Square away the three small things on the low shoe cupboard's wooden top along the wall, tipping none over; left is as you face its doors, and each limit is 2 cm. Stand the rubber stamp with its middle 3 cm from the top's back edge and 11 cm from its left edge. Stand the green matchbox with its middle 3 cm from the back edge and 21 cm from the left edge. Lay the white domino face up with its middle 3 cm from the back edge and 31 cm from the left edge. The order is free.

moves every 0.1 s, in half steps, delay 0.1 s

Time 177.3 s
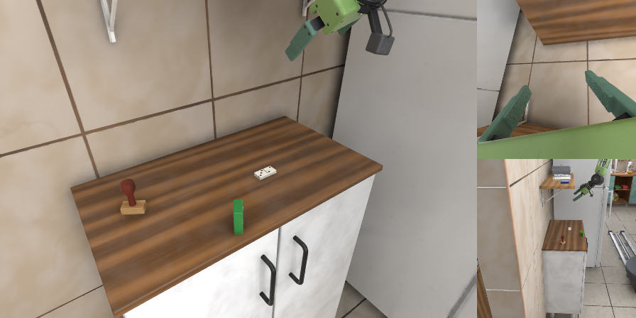C533 R534529392478563574416527452104e582383315

hold
B500497504
B500488515
B500477529
B499465543
B498456554
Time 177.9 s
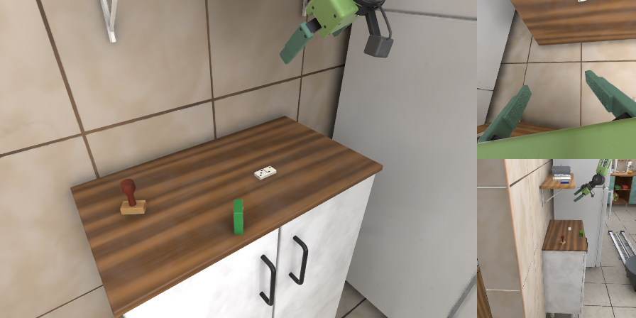C533 R529529386473563572421527446104e583383313

B496448563
B493443570
B490441573
B486442573
B483446570
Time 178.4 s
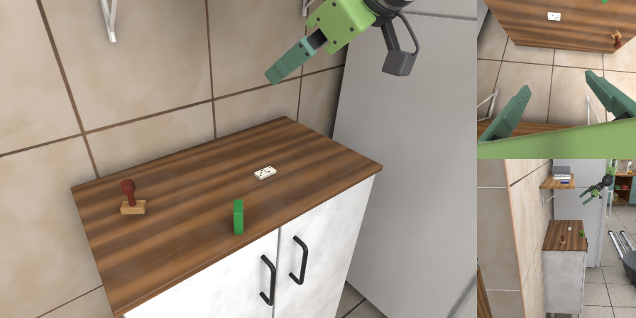C533 R520529358455563563437527427104e591383301

B483451564
B484459555
B485469544
B488479531
B494489516
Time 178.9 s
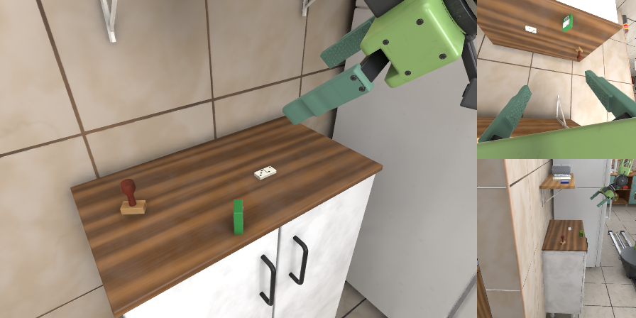C533 R521529332444563553452527417104e601383290

hold
hold
hold
hold
hold
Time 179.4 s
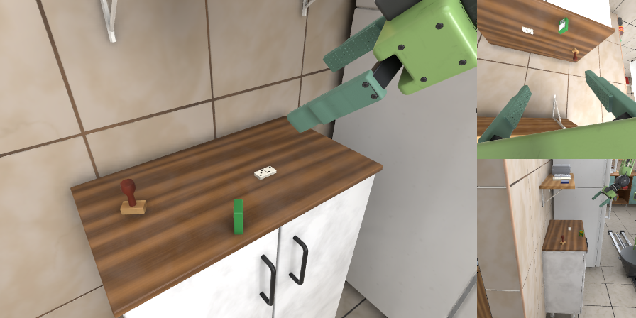C533 R521529331443563553453527416104e602383290

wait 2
R500506500
R500516500e500516500
R500528500e503528500
R500536500e503538500
R500544500e497542500
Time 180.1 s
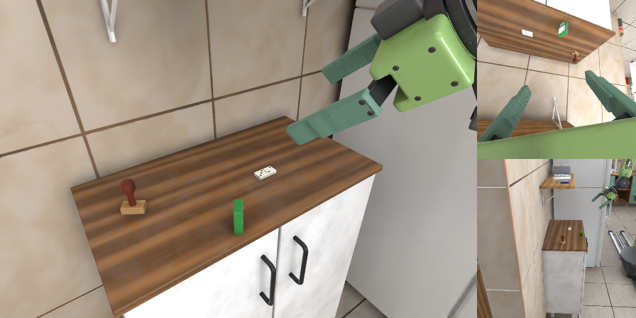C533 R521535331443563553453527416104e601388290

R500554500e491550502
R500550500e496546501
R500544500e498544501
R500538500e502540499
R500540500e502540499
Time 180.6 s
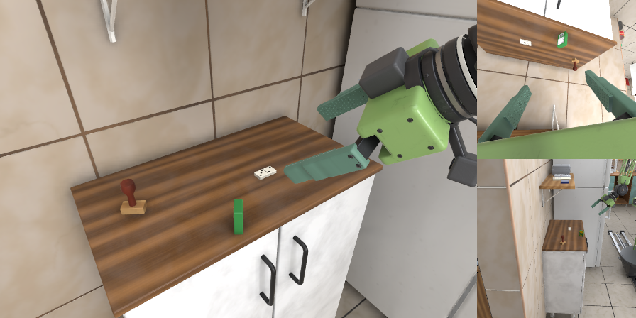C533 R521548331443563553453527416104e600401290

R500540500e500542500
R500542500e498542501
R500540500e500540500
R500540500e500540500
R500538500e502540499
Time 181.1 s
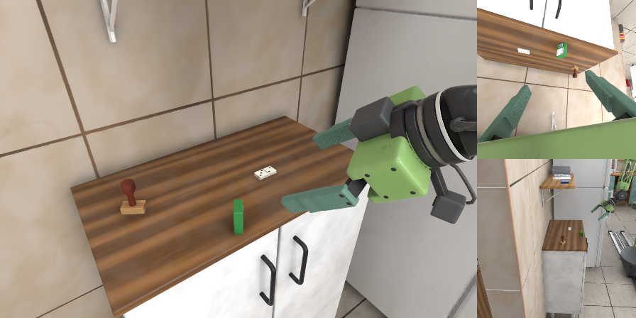C533 R521559331443563553453527416104e600412290

R500542500e500542500
R500542500e500542500
R500542500e500542500
R500540500e500540500
R500538500e502538499
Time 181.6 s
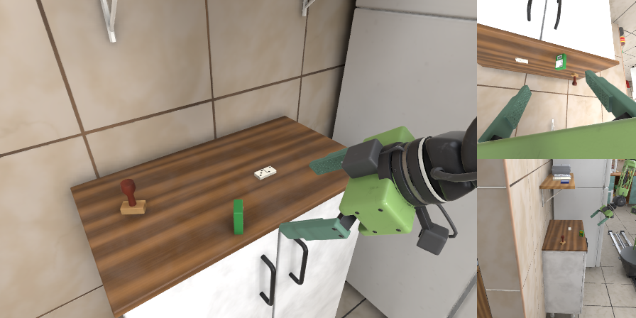C533 R521570331443563553453527416104e600423290

R500540500e500540500
R500538500e503538500
R500530500e509534498
R500518500e509522498
hold
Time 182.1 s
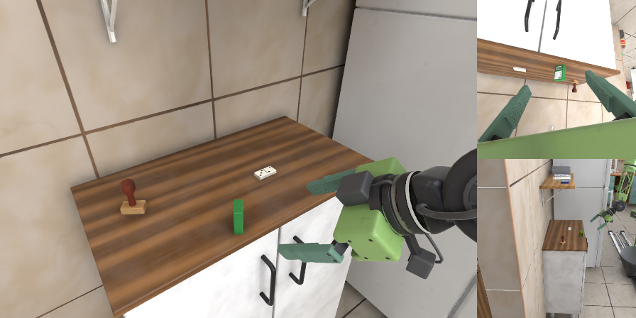C533 R521579331443563553453527416104e602432290

hold
hold
hold
hold
R482498509492510503500
R463496521482522506500
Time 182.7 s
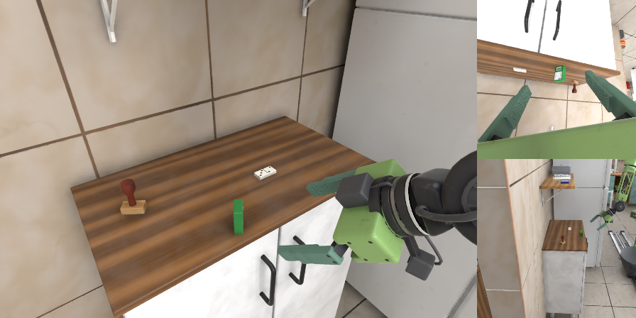C533 R521579331444563553452527416104e601432290

R450496530473534511500
R444494532464544516500
R445494531462546517500
R454494526466542514500
R459494519467540513497
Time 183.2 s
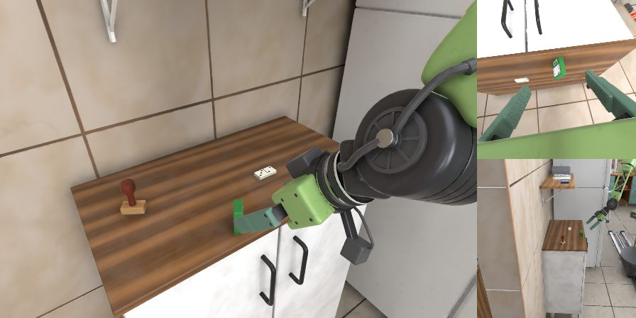C533 R507577339454572551423497436104e599436294

R462496517469538512500
R467496516470538514492
R470496516470536514500
R470496516471536512500
R468498515470536511493
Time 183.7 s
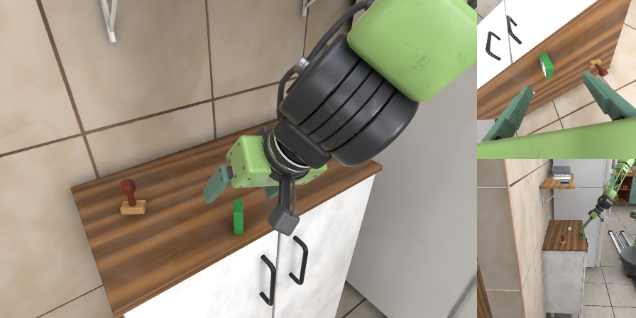C533 R498576344462581544408473471095e596439298

R466498512470536511500
R467496513470536514490
R467498513468538515500
R466496514467540513500
R463496514466542514489
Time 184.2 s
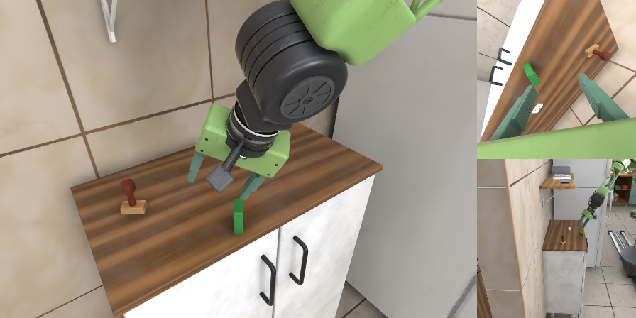C533 R489575348466588532410460514079e593443304

R460494517462548517500
R454494519460550517486
R446494519455554518500
R441490521452556520492
R436490525452558520500
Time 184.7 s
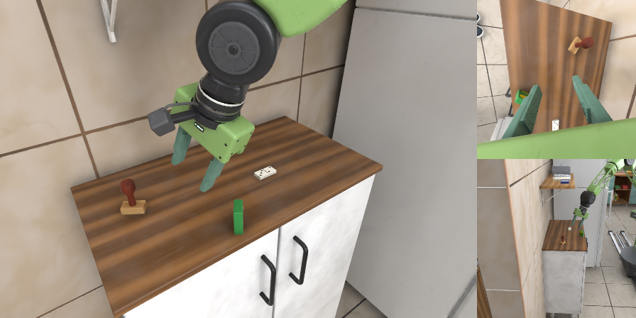C533 R476573353463592514436463567055e589451313

R431496526452560520500
R426504525453558522500
R423512525458554521500
R437522517467542516500
R458528508477528510500
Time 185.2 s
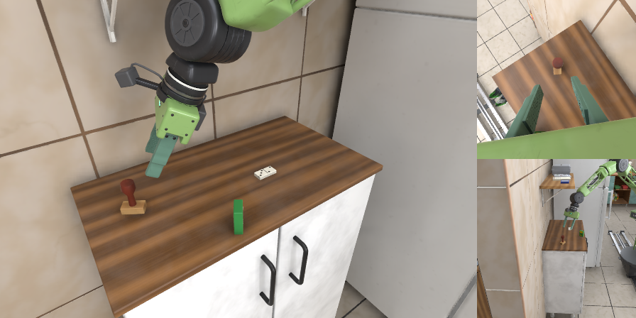C533 R456574359450587499486493599052e582465322

R478518502488514507500
hold
hold
hold
R489522499
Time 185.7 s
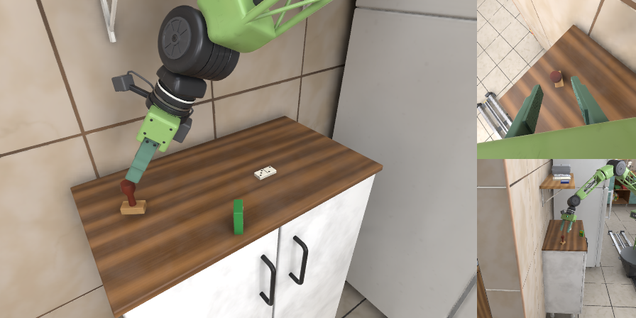C533 R452577360446584497495500600052e580468323

R476542499
R468556498
R469552499
R476542499
R483530498
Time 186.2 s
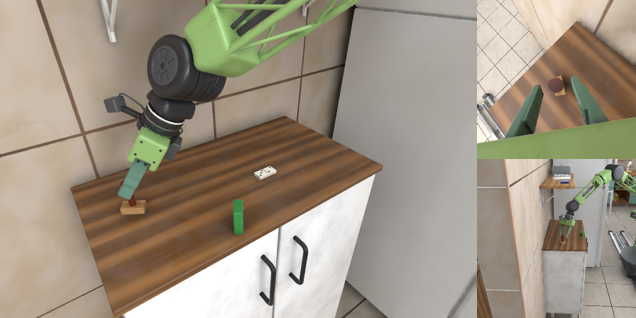C533 R446589359447585497495500600052e573480324

R492510499
R497504500
hold
hold
R500500500500500500470
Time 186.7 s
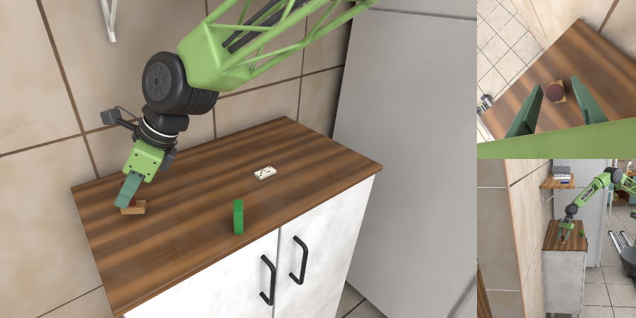C533 R444591359446584497495500600052e572481324

hold
hold
hold
hold
hold
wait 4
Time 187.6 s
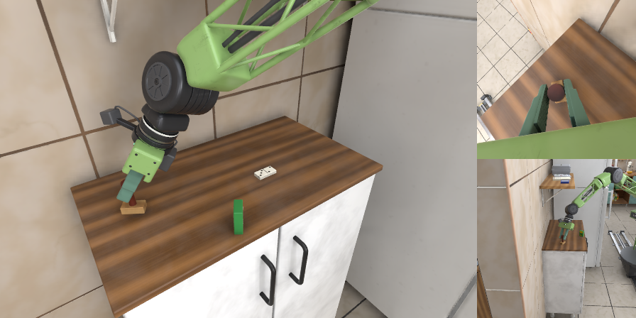C533 R444591359446584497495500600027e572481324

hold
R500500500500500500494
hold
hold
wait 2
R497484505
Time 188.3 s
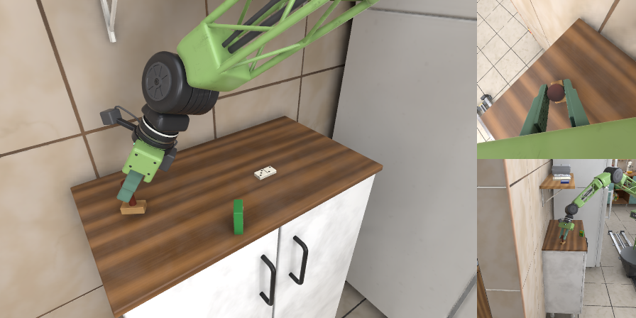C533 R444591359446584497495500600026e572481324

R494468512500504500500
R490462523500518500500
R486470531500530500500
R484480535500534500500
R486486534500536500500
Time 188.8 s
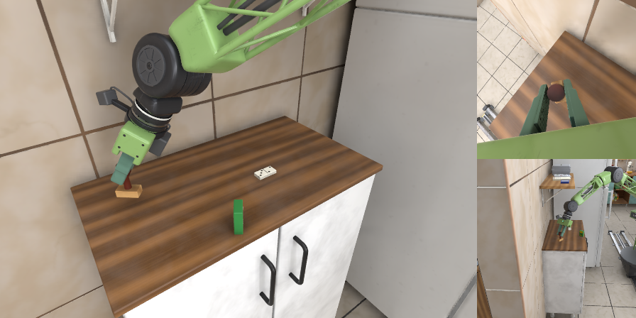C533 R441583366447585507514500599026e572480324

R486494534500536500500
R488498533500536500500
R489500531500536500500
R489498531503538500500
R489498531503538500500
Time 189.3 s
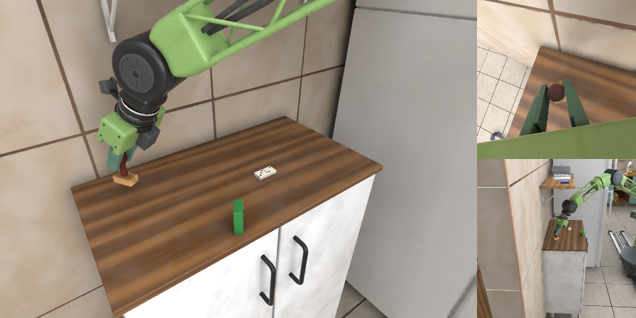C533 R438582375453585524546500589026e569486322

R489502531500536500500
R490502533500536500500
R490504533500536500500
R489510534500536500500
R486512537500534500500
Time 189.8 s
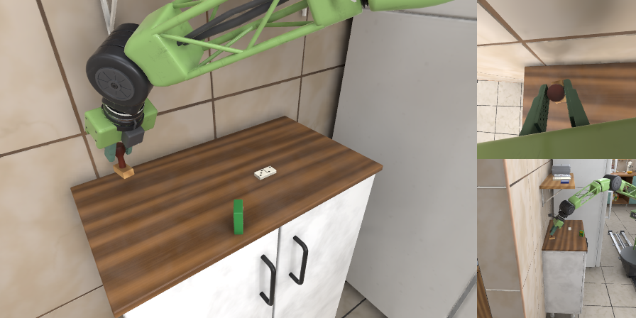C533 R435583384464585539573500568026e563498322

R486518534501528502500
R488518527501518502500
R492510516500508500500
R498504507
hold
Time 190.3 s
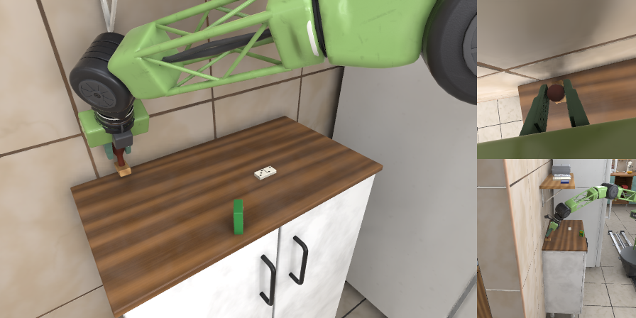C533 R433587390470585544582500557026e559511324

hold
R497514502
R497524505
R497524505
R498512501
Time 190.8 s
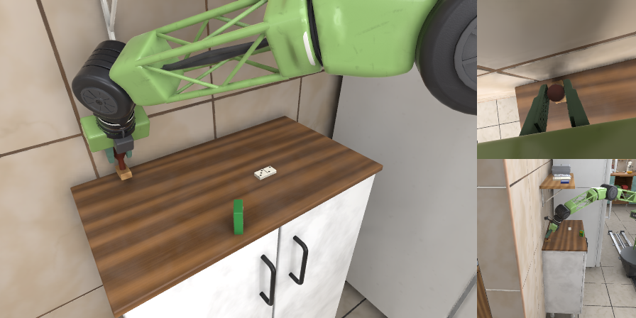C533 R432590391470585544582500557026e558514325

R500506500
hold
hold
hold
R500500500500500500520
hold
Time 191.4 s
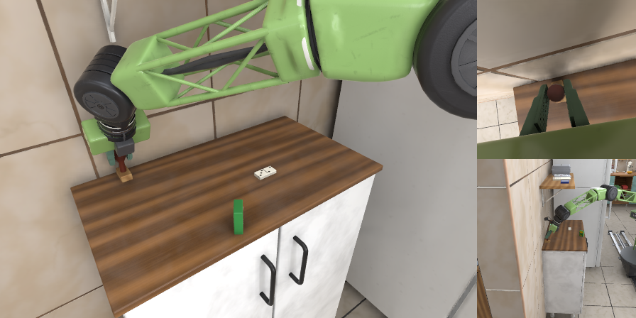C533 R432591391469585544582500557027e558515325

hold
hold
hold
hold
R507484489
R517468476
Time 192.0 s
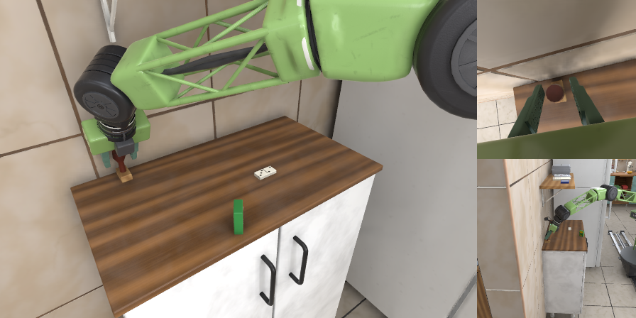C533 R432591390470585543582500557047e559513324

R533452464500494500503
R547458456500488500508
R561466454500482500500
R571484454499474498500
R579498458498470497504
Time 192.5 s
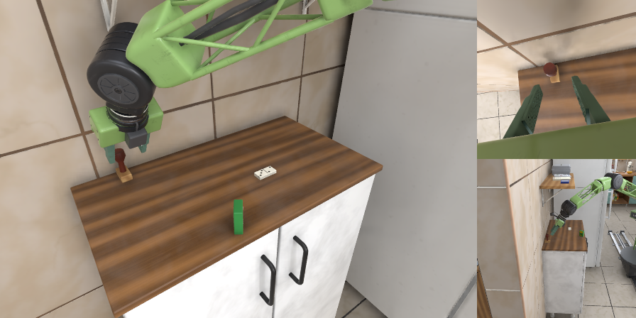C533 R444581380465584541575500566055e570482319

R582500456499466496500
R579500455500464497500
R576502458499464498500
R573500463498466497500
R565500466498470497500
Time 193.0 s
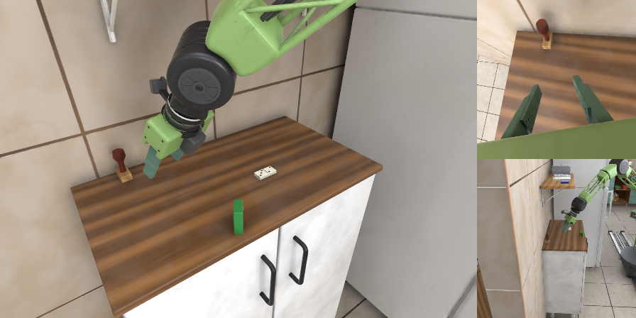C533 R466581368455585527551499586059e584459318

R556502468498472497500
R552504472499474498500
R549502474499476498500
R546500474499478498500
R544500475499480498500
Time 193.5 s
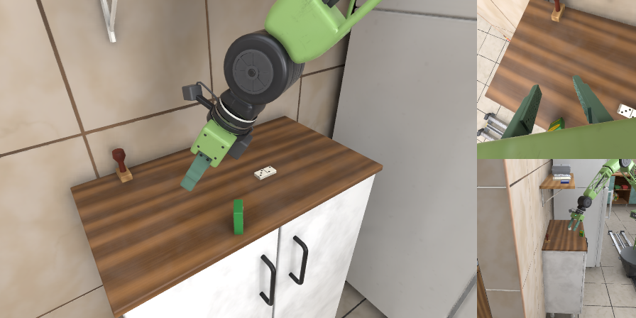C533 R481582360451586515528499596059e593449318

R547500476499480498500
R549502474499480498500
R552500472499480498500
R556502468499480498500
R559500469499482498500
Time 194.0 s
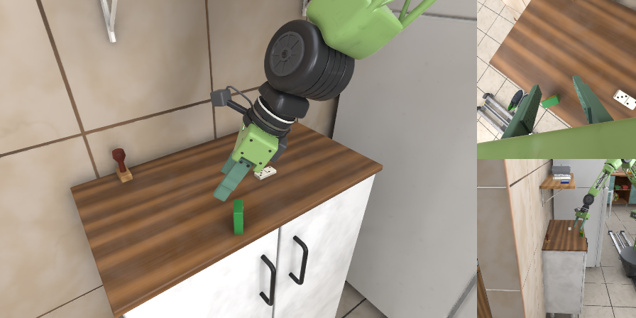C533 R494582353450586505510500599059e600442318

R553500473499486498500
R538502480499490498500
R520502490
hold
hold
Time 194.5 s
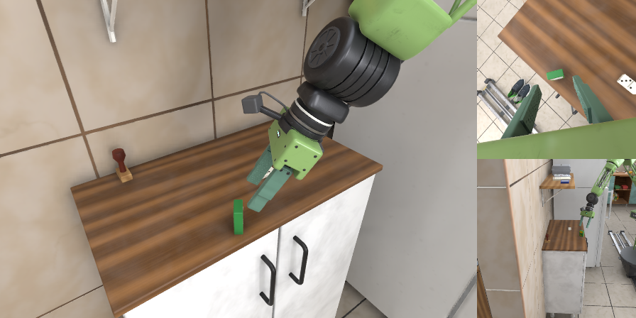C533 R504581347450587500501500600059e604438317

hold
R493514501
R483530501
R474548500
R472552499
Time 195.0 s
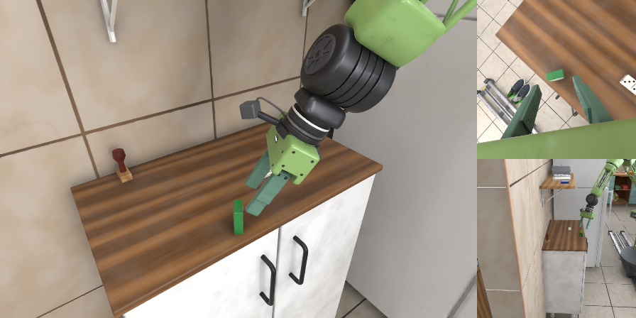C533 R502586347450587500501500600059e599443318

R472548499
R477536500
R484524500
R490518500
R494510499
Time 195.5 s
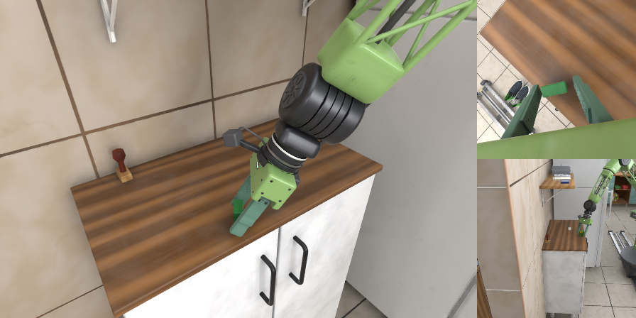C533 R496597347450587500501500600059e593450320

hold
hold
hold
R500500500500500500476
hold
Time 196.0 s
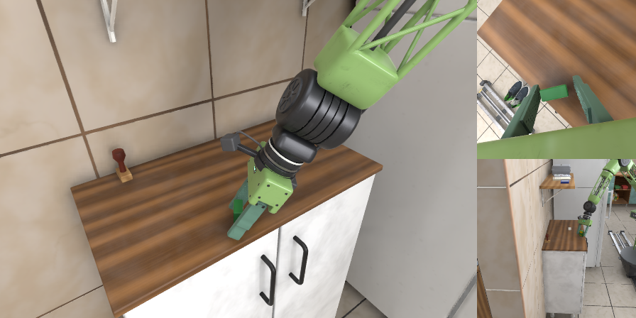C533 R496597347450587500501500600058e592451320

hold
hold
hold
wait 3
R497482505
R491466512500502500500
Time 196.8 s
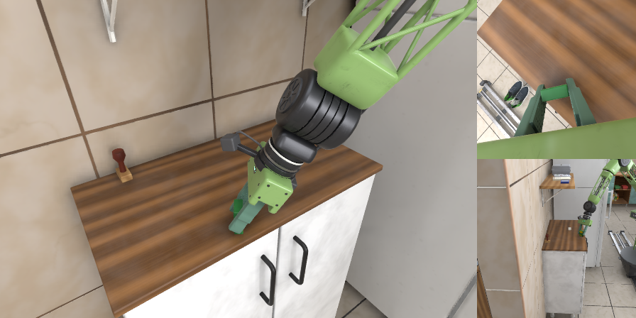C533 R495597347450587500501500600036e593450320

R483460524500508500500
R472468535500514500500
R463478544500518500500
R462488548500522500500
R463498547501524502500
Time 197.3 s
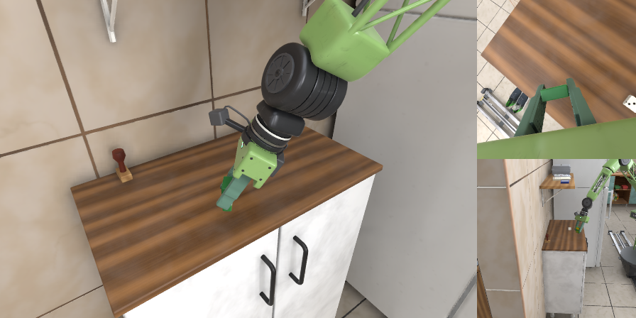C533 R489589356451587506512500599036e593451321

R468500543501524502500
R471498541500522500500
R469500542500522500500
R469500542500524500500
R469500542500526500500
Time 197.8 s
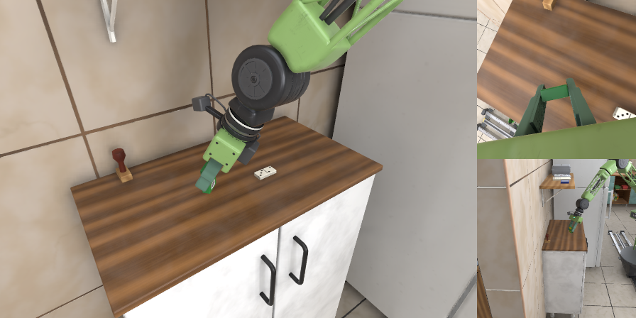C533 R480589368453587516533500594036e588457324

R468500546501530502500
R466502550501532502500
R462500553500532500500
R462500555500534500500
R457500559501536502500
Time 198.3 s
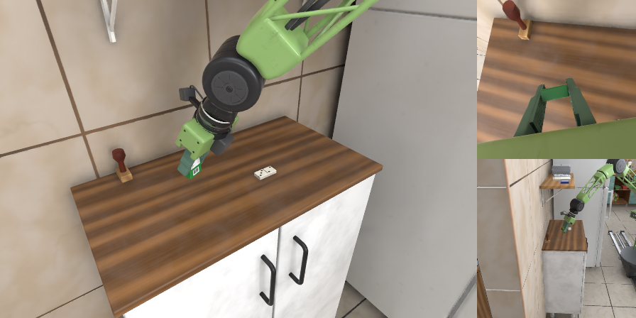C533 R471589381460587528558500582036e582467326

R456500563501536502500
R451502567500534500500
R448508569500530500500
R451516564503524500500
R464522548503514500500
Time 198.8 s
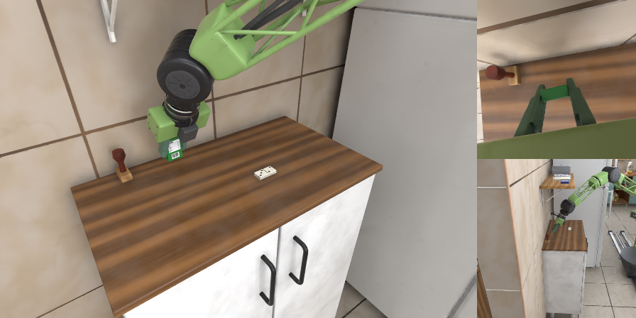C533 R458590399470587539580500560036e572488332

R478518527
R490508513
R497502502
hold
hold
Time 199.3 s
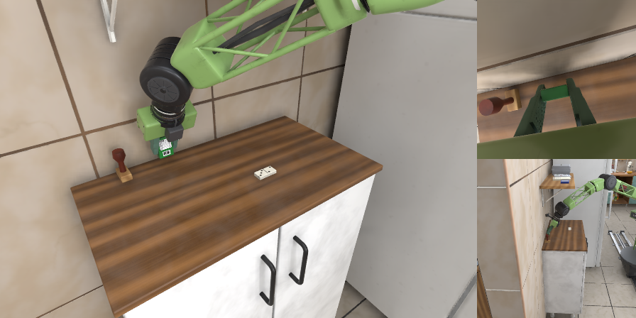C533 R454593404472587541582500557036e569495334

R498512501
R497522505
R497524505
R498516501
hold
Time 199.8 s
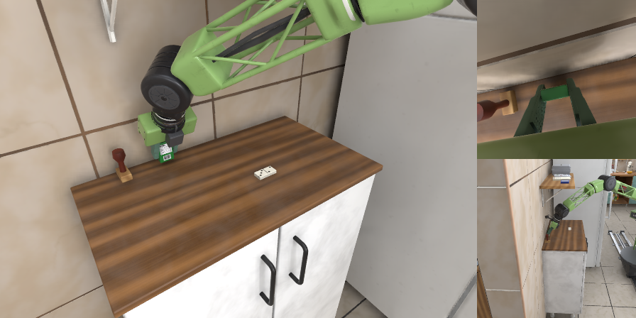C533 R453597405472587541582500557036e568498335

R500502500
hold
hold
R500500500500500500518
hold
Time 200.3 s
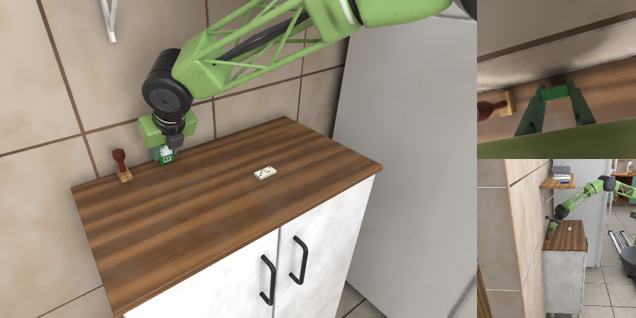C533 R453597405472587541582500557040e568498335

hold
hold
hold
hold
R507484489
R514468479
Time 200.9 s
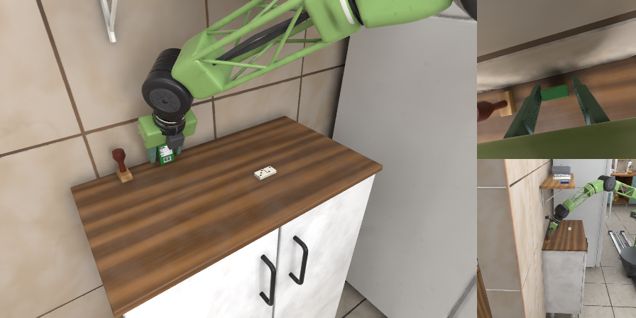C533 R454597404472587541582500557054e569496334

R527448466500500500503
R541448462499502498509
R566458464
R583484470500500500507
R594504477
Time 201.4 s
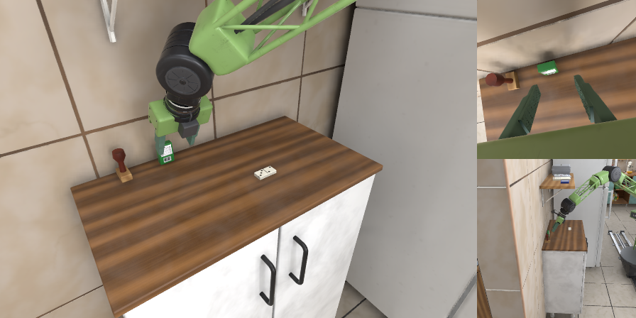C533 R468586395472586542582500557069e578474328

R599510480
R599512483
R599512483
R599514483
R596514483
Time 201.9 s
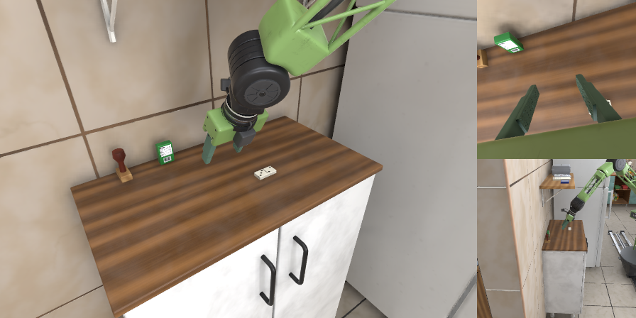C533 R494589390471586542582500557069e590457327

R592514484
R586510486
R568510490
R545506492
R522506495
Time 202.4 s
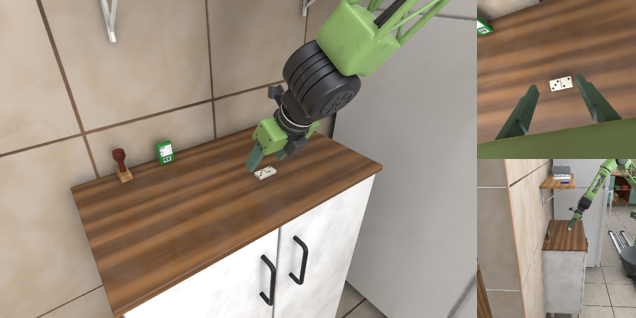C533 R514592387471586541582500557069e598448327

R506502498499500498500
hold
R500500500
R501502502
R497512505
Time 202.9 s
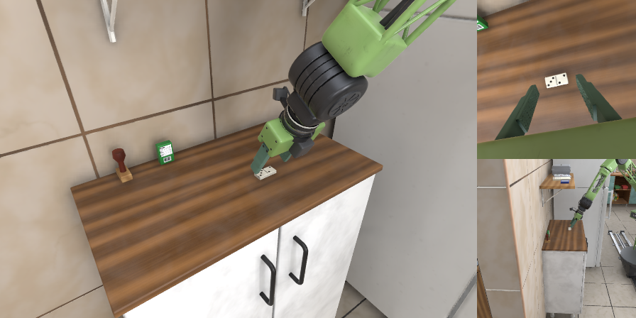C533 R515592386472587541582500557069e599448327

R491524512500500500494
R490528513
R490526513500500500491
R491520512
R495516509
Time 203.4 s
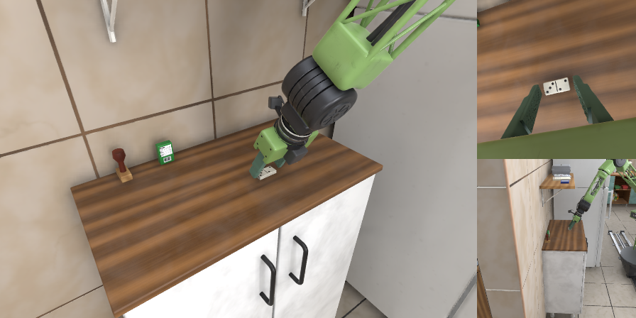C533 R513598390472587541582500557059e595453330

R498510504
hold
hold
R500500500500500500484
hold
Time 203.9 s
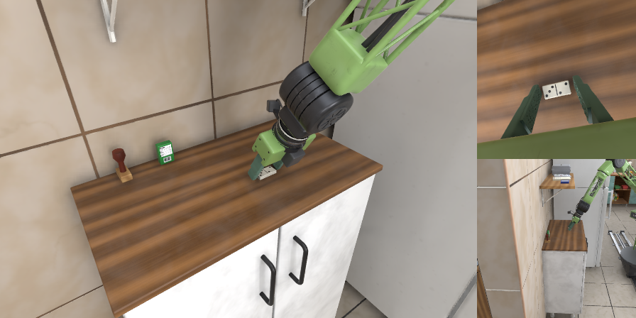C533 R512600390472587541582500557055e594454331

hold
hold
hold
R500500500500500500493
R500500500500500500504
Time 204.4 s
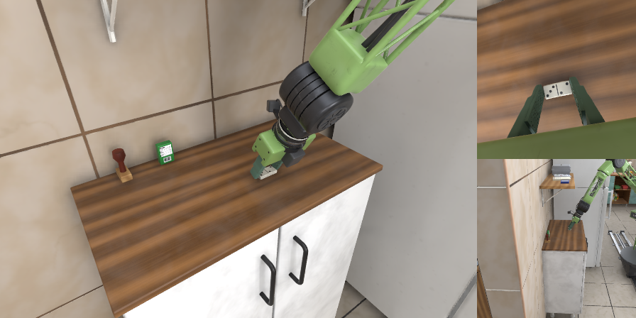C533 R512599390472587541582500557047e594454331

hold
hold
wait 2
R495484504
R487466510
R467458523
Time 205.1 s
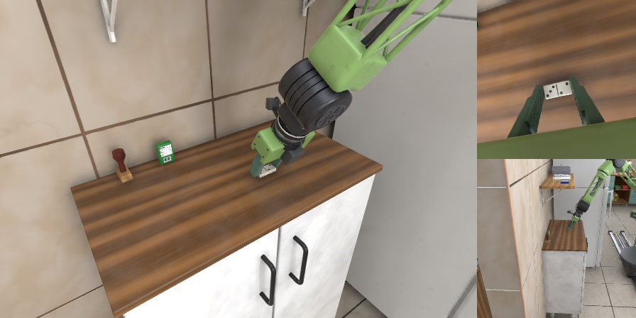C533 R511596391472587541582500557047e595453331

R445464541
R427478553
R419490559
R413500561
R413502561
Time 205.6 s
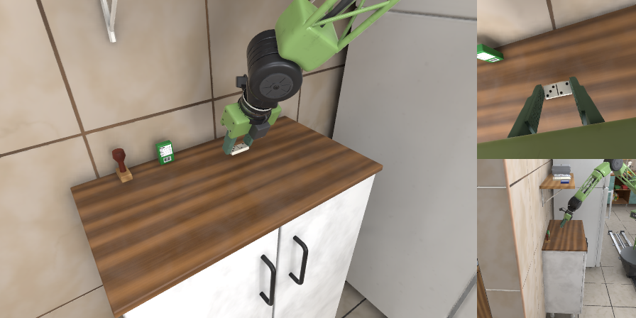C533 R492591405473587540583500556047e589464336

R419506559
R427512553
R444518542
R463520527
R483512514
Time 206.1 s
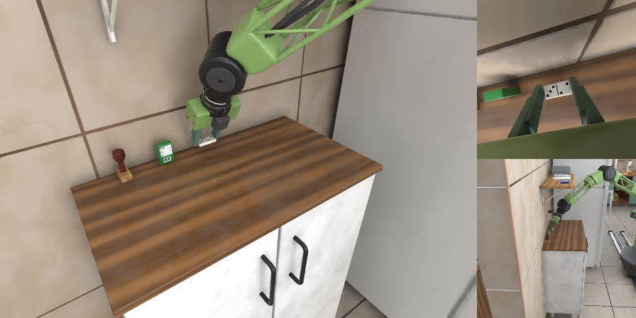C533 R475594417472587541582500557047e581482343

hold
hold
R502500499
R500504500
R497512502
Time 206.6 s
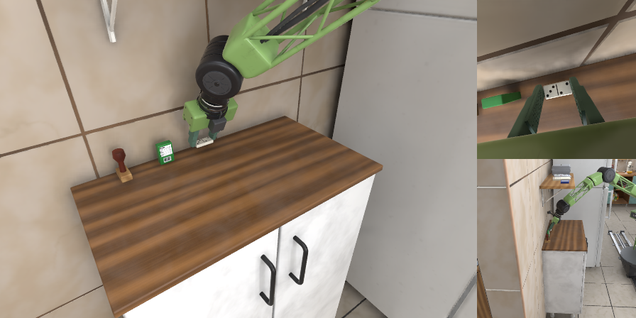C533 R475595418472587541582500557047e580483343

R497522505
R498522504
R500514503
R500508500
hold
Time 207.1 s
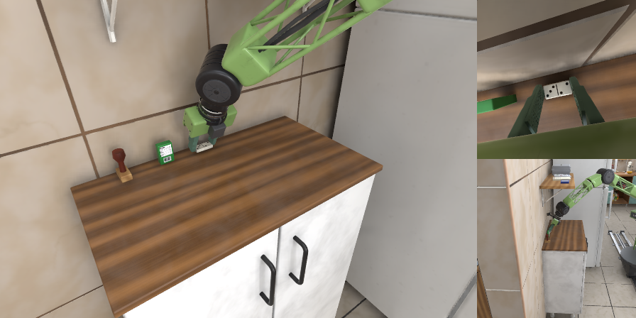C533 R474600418472587541582500557047e579486344

hold
hold
R500500500500500500512
hold
hold
hold
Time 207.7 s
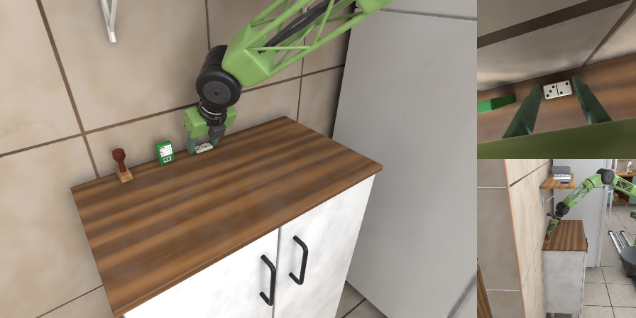C533 R474599418472587541582500557059e579486344

R500498500
R502486496
R507468489
R514450482
R520442471500500500514
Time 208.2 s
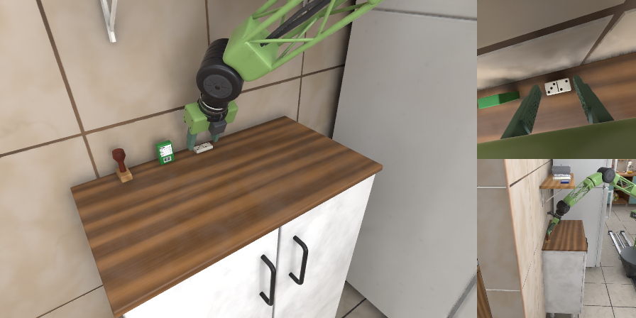C533 R476593416472587541582500557059e581480342

R531442455
R538444442500500500536
R543452438
R541462442499500498519
R531474455
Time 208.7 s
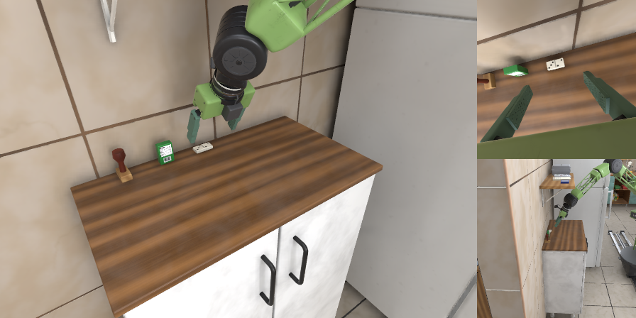C533 R485580402472587541582500557104e589461332

R519482470
R509492485
hold
hold
hold
hold
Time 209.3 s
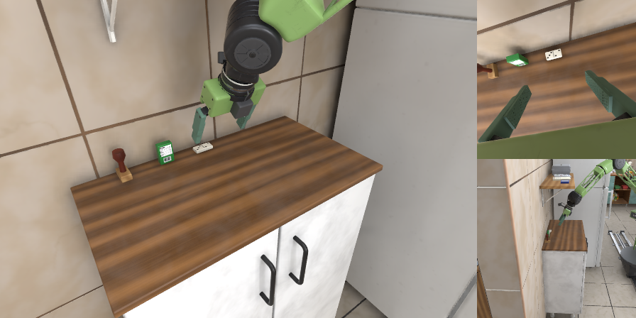C533 R488577398472587541582500557104e591457330

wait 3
R502500499
hold
R500500500
hold
hold
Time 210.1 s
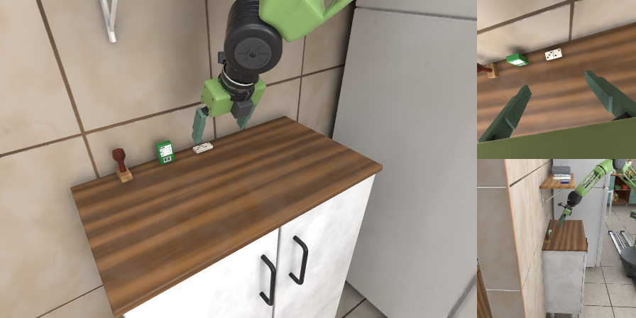C533 R488577398472587541582500557104e591457330

hold
hold
hold
hold
hold
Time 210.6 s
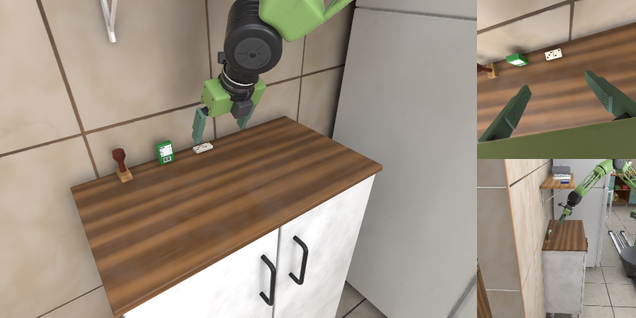C533 R488577398472587541582500557104e592457330

done
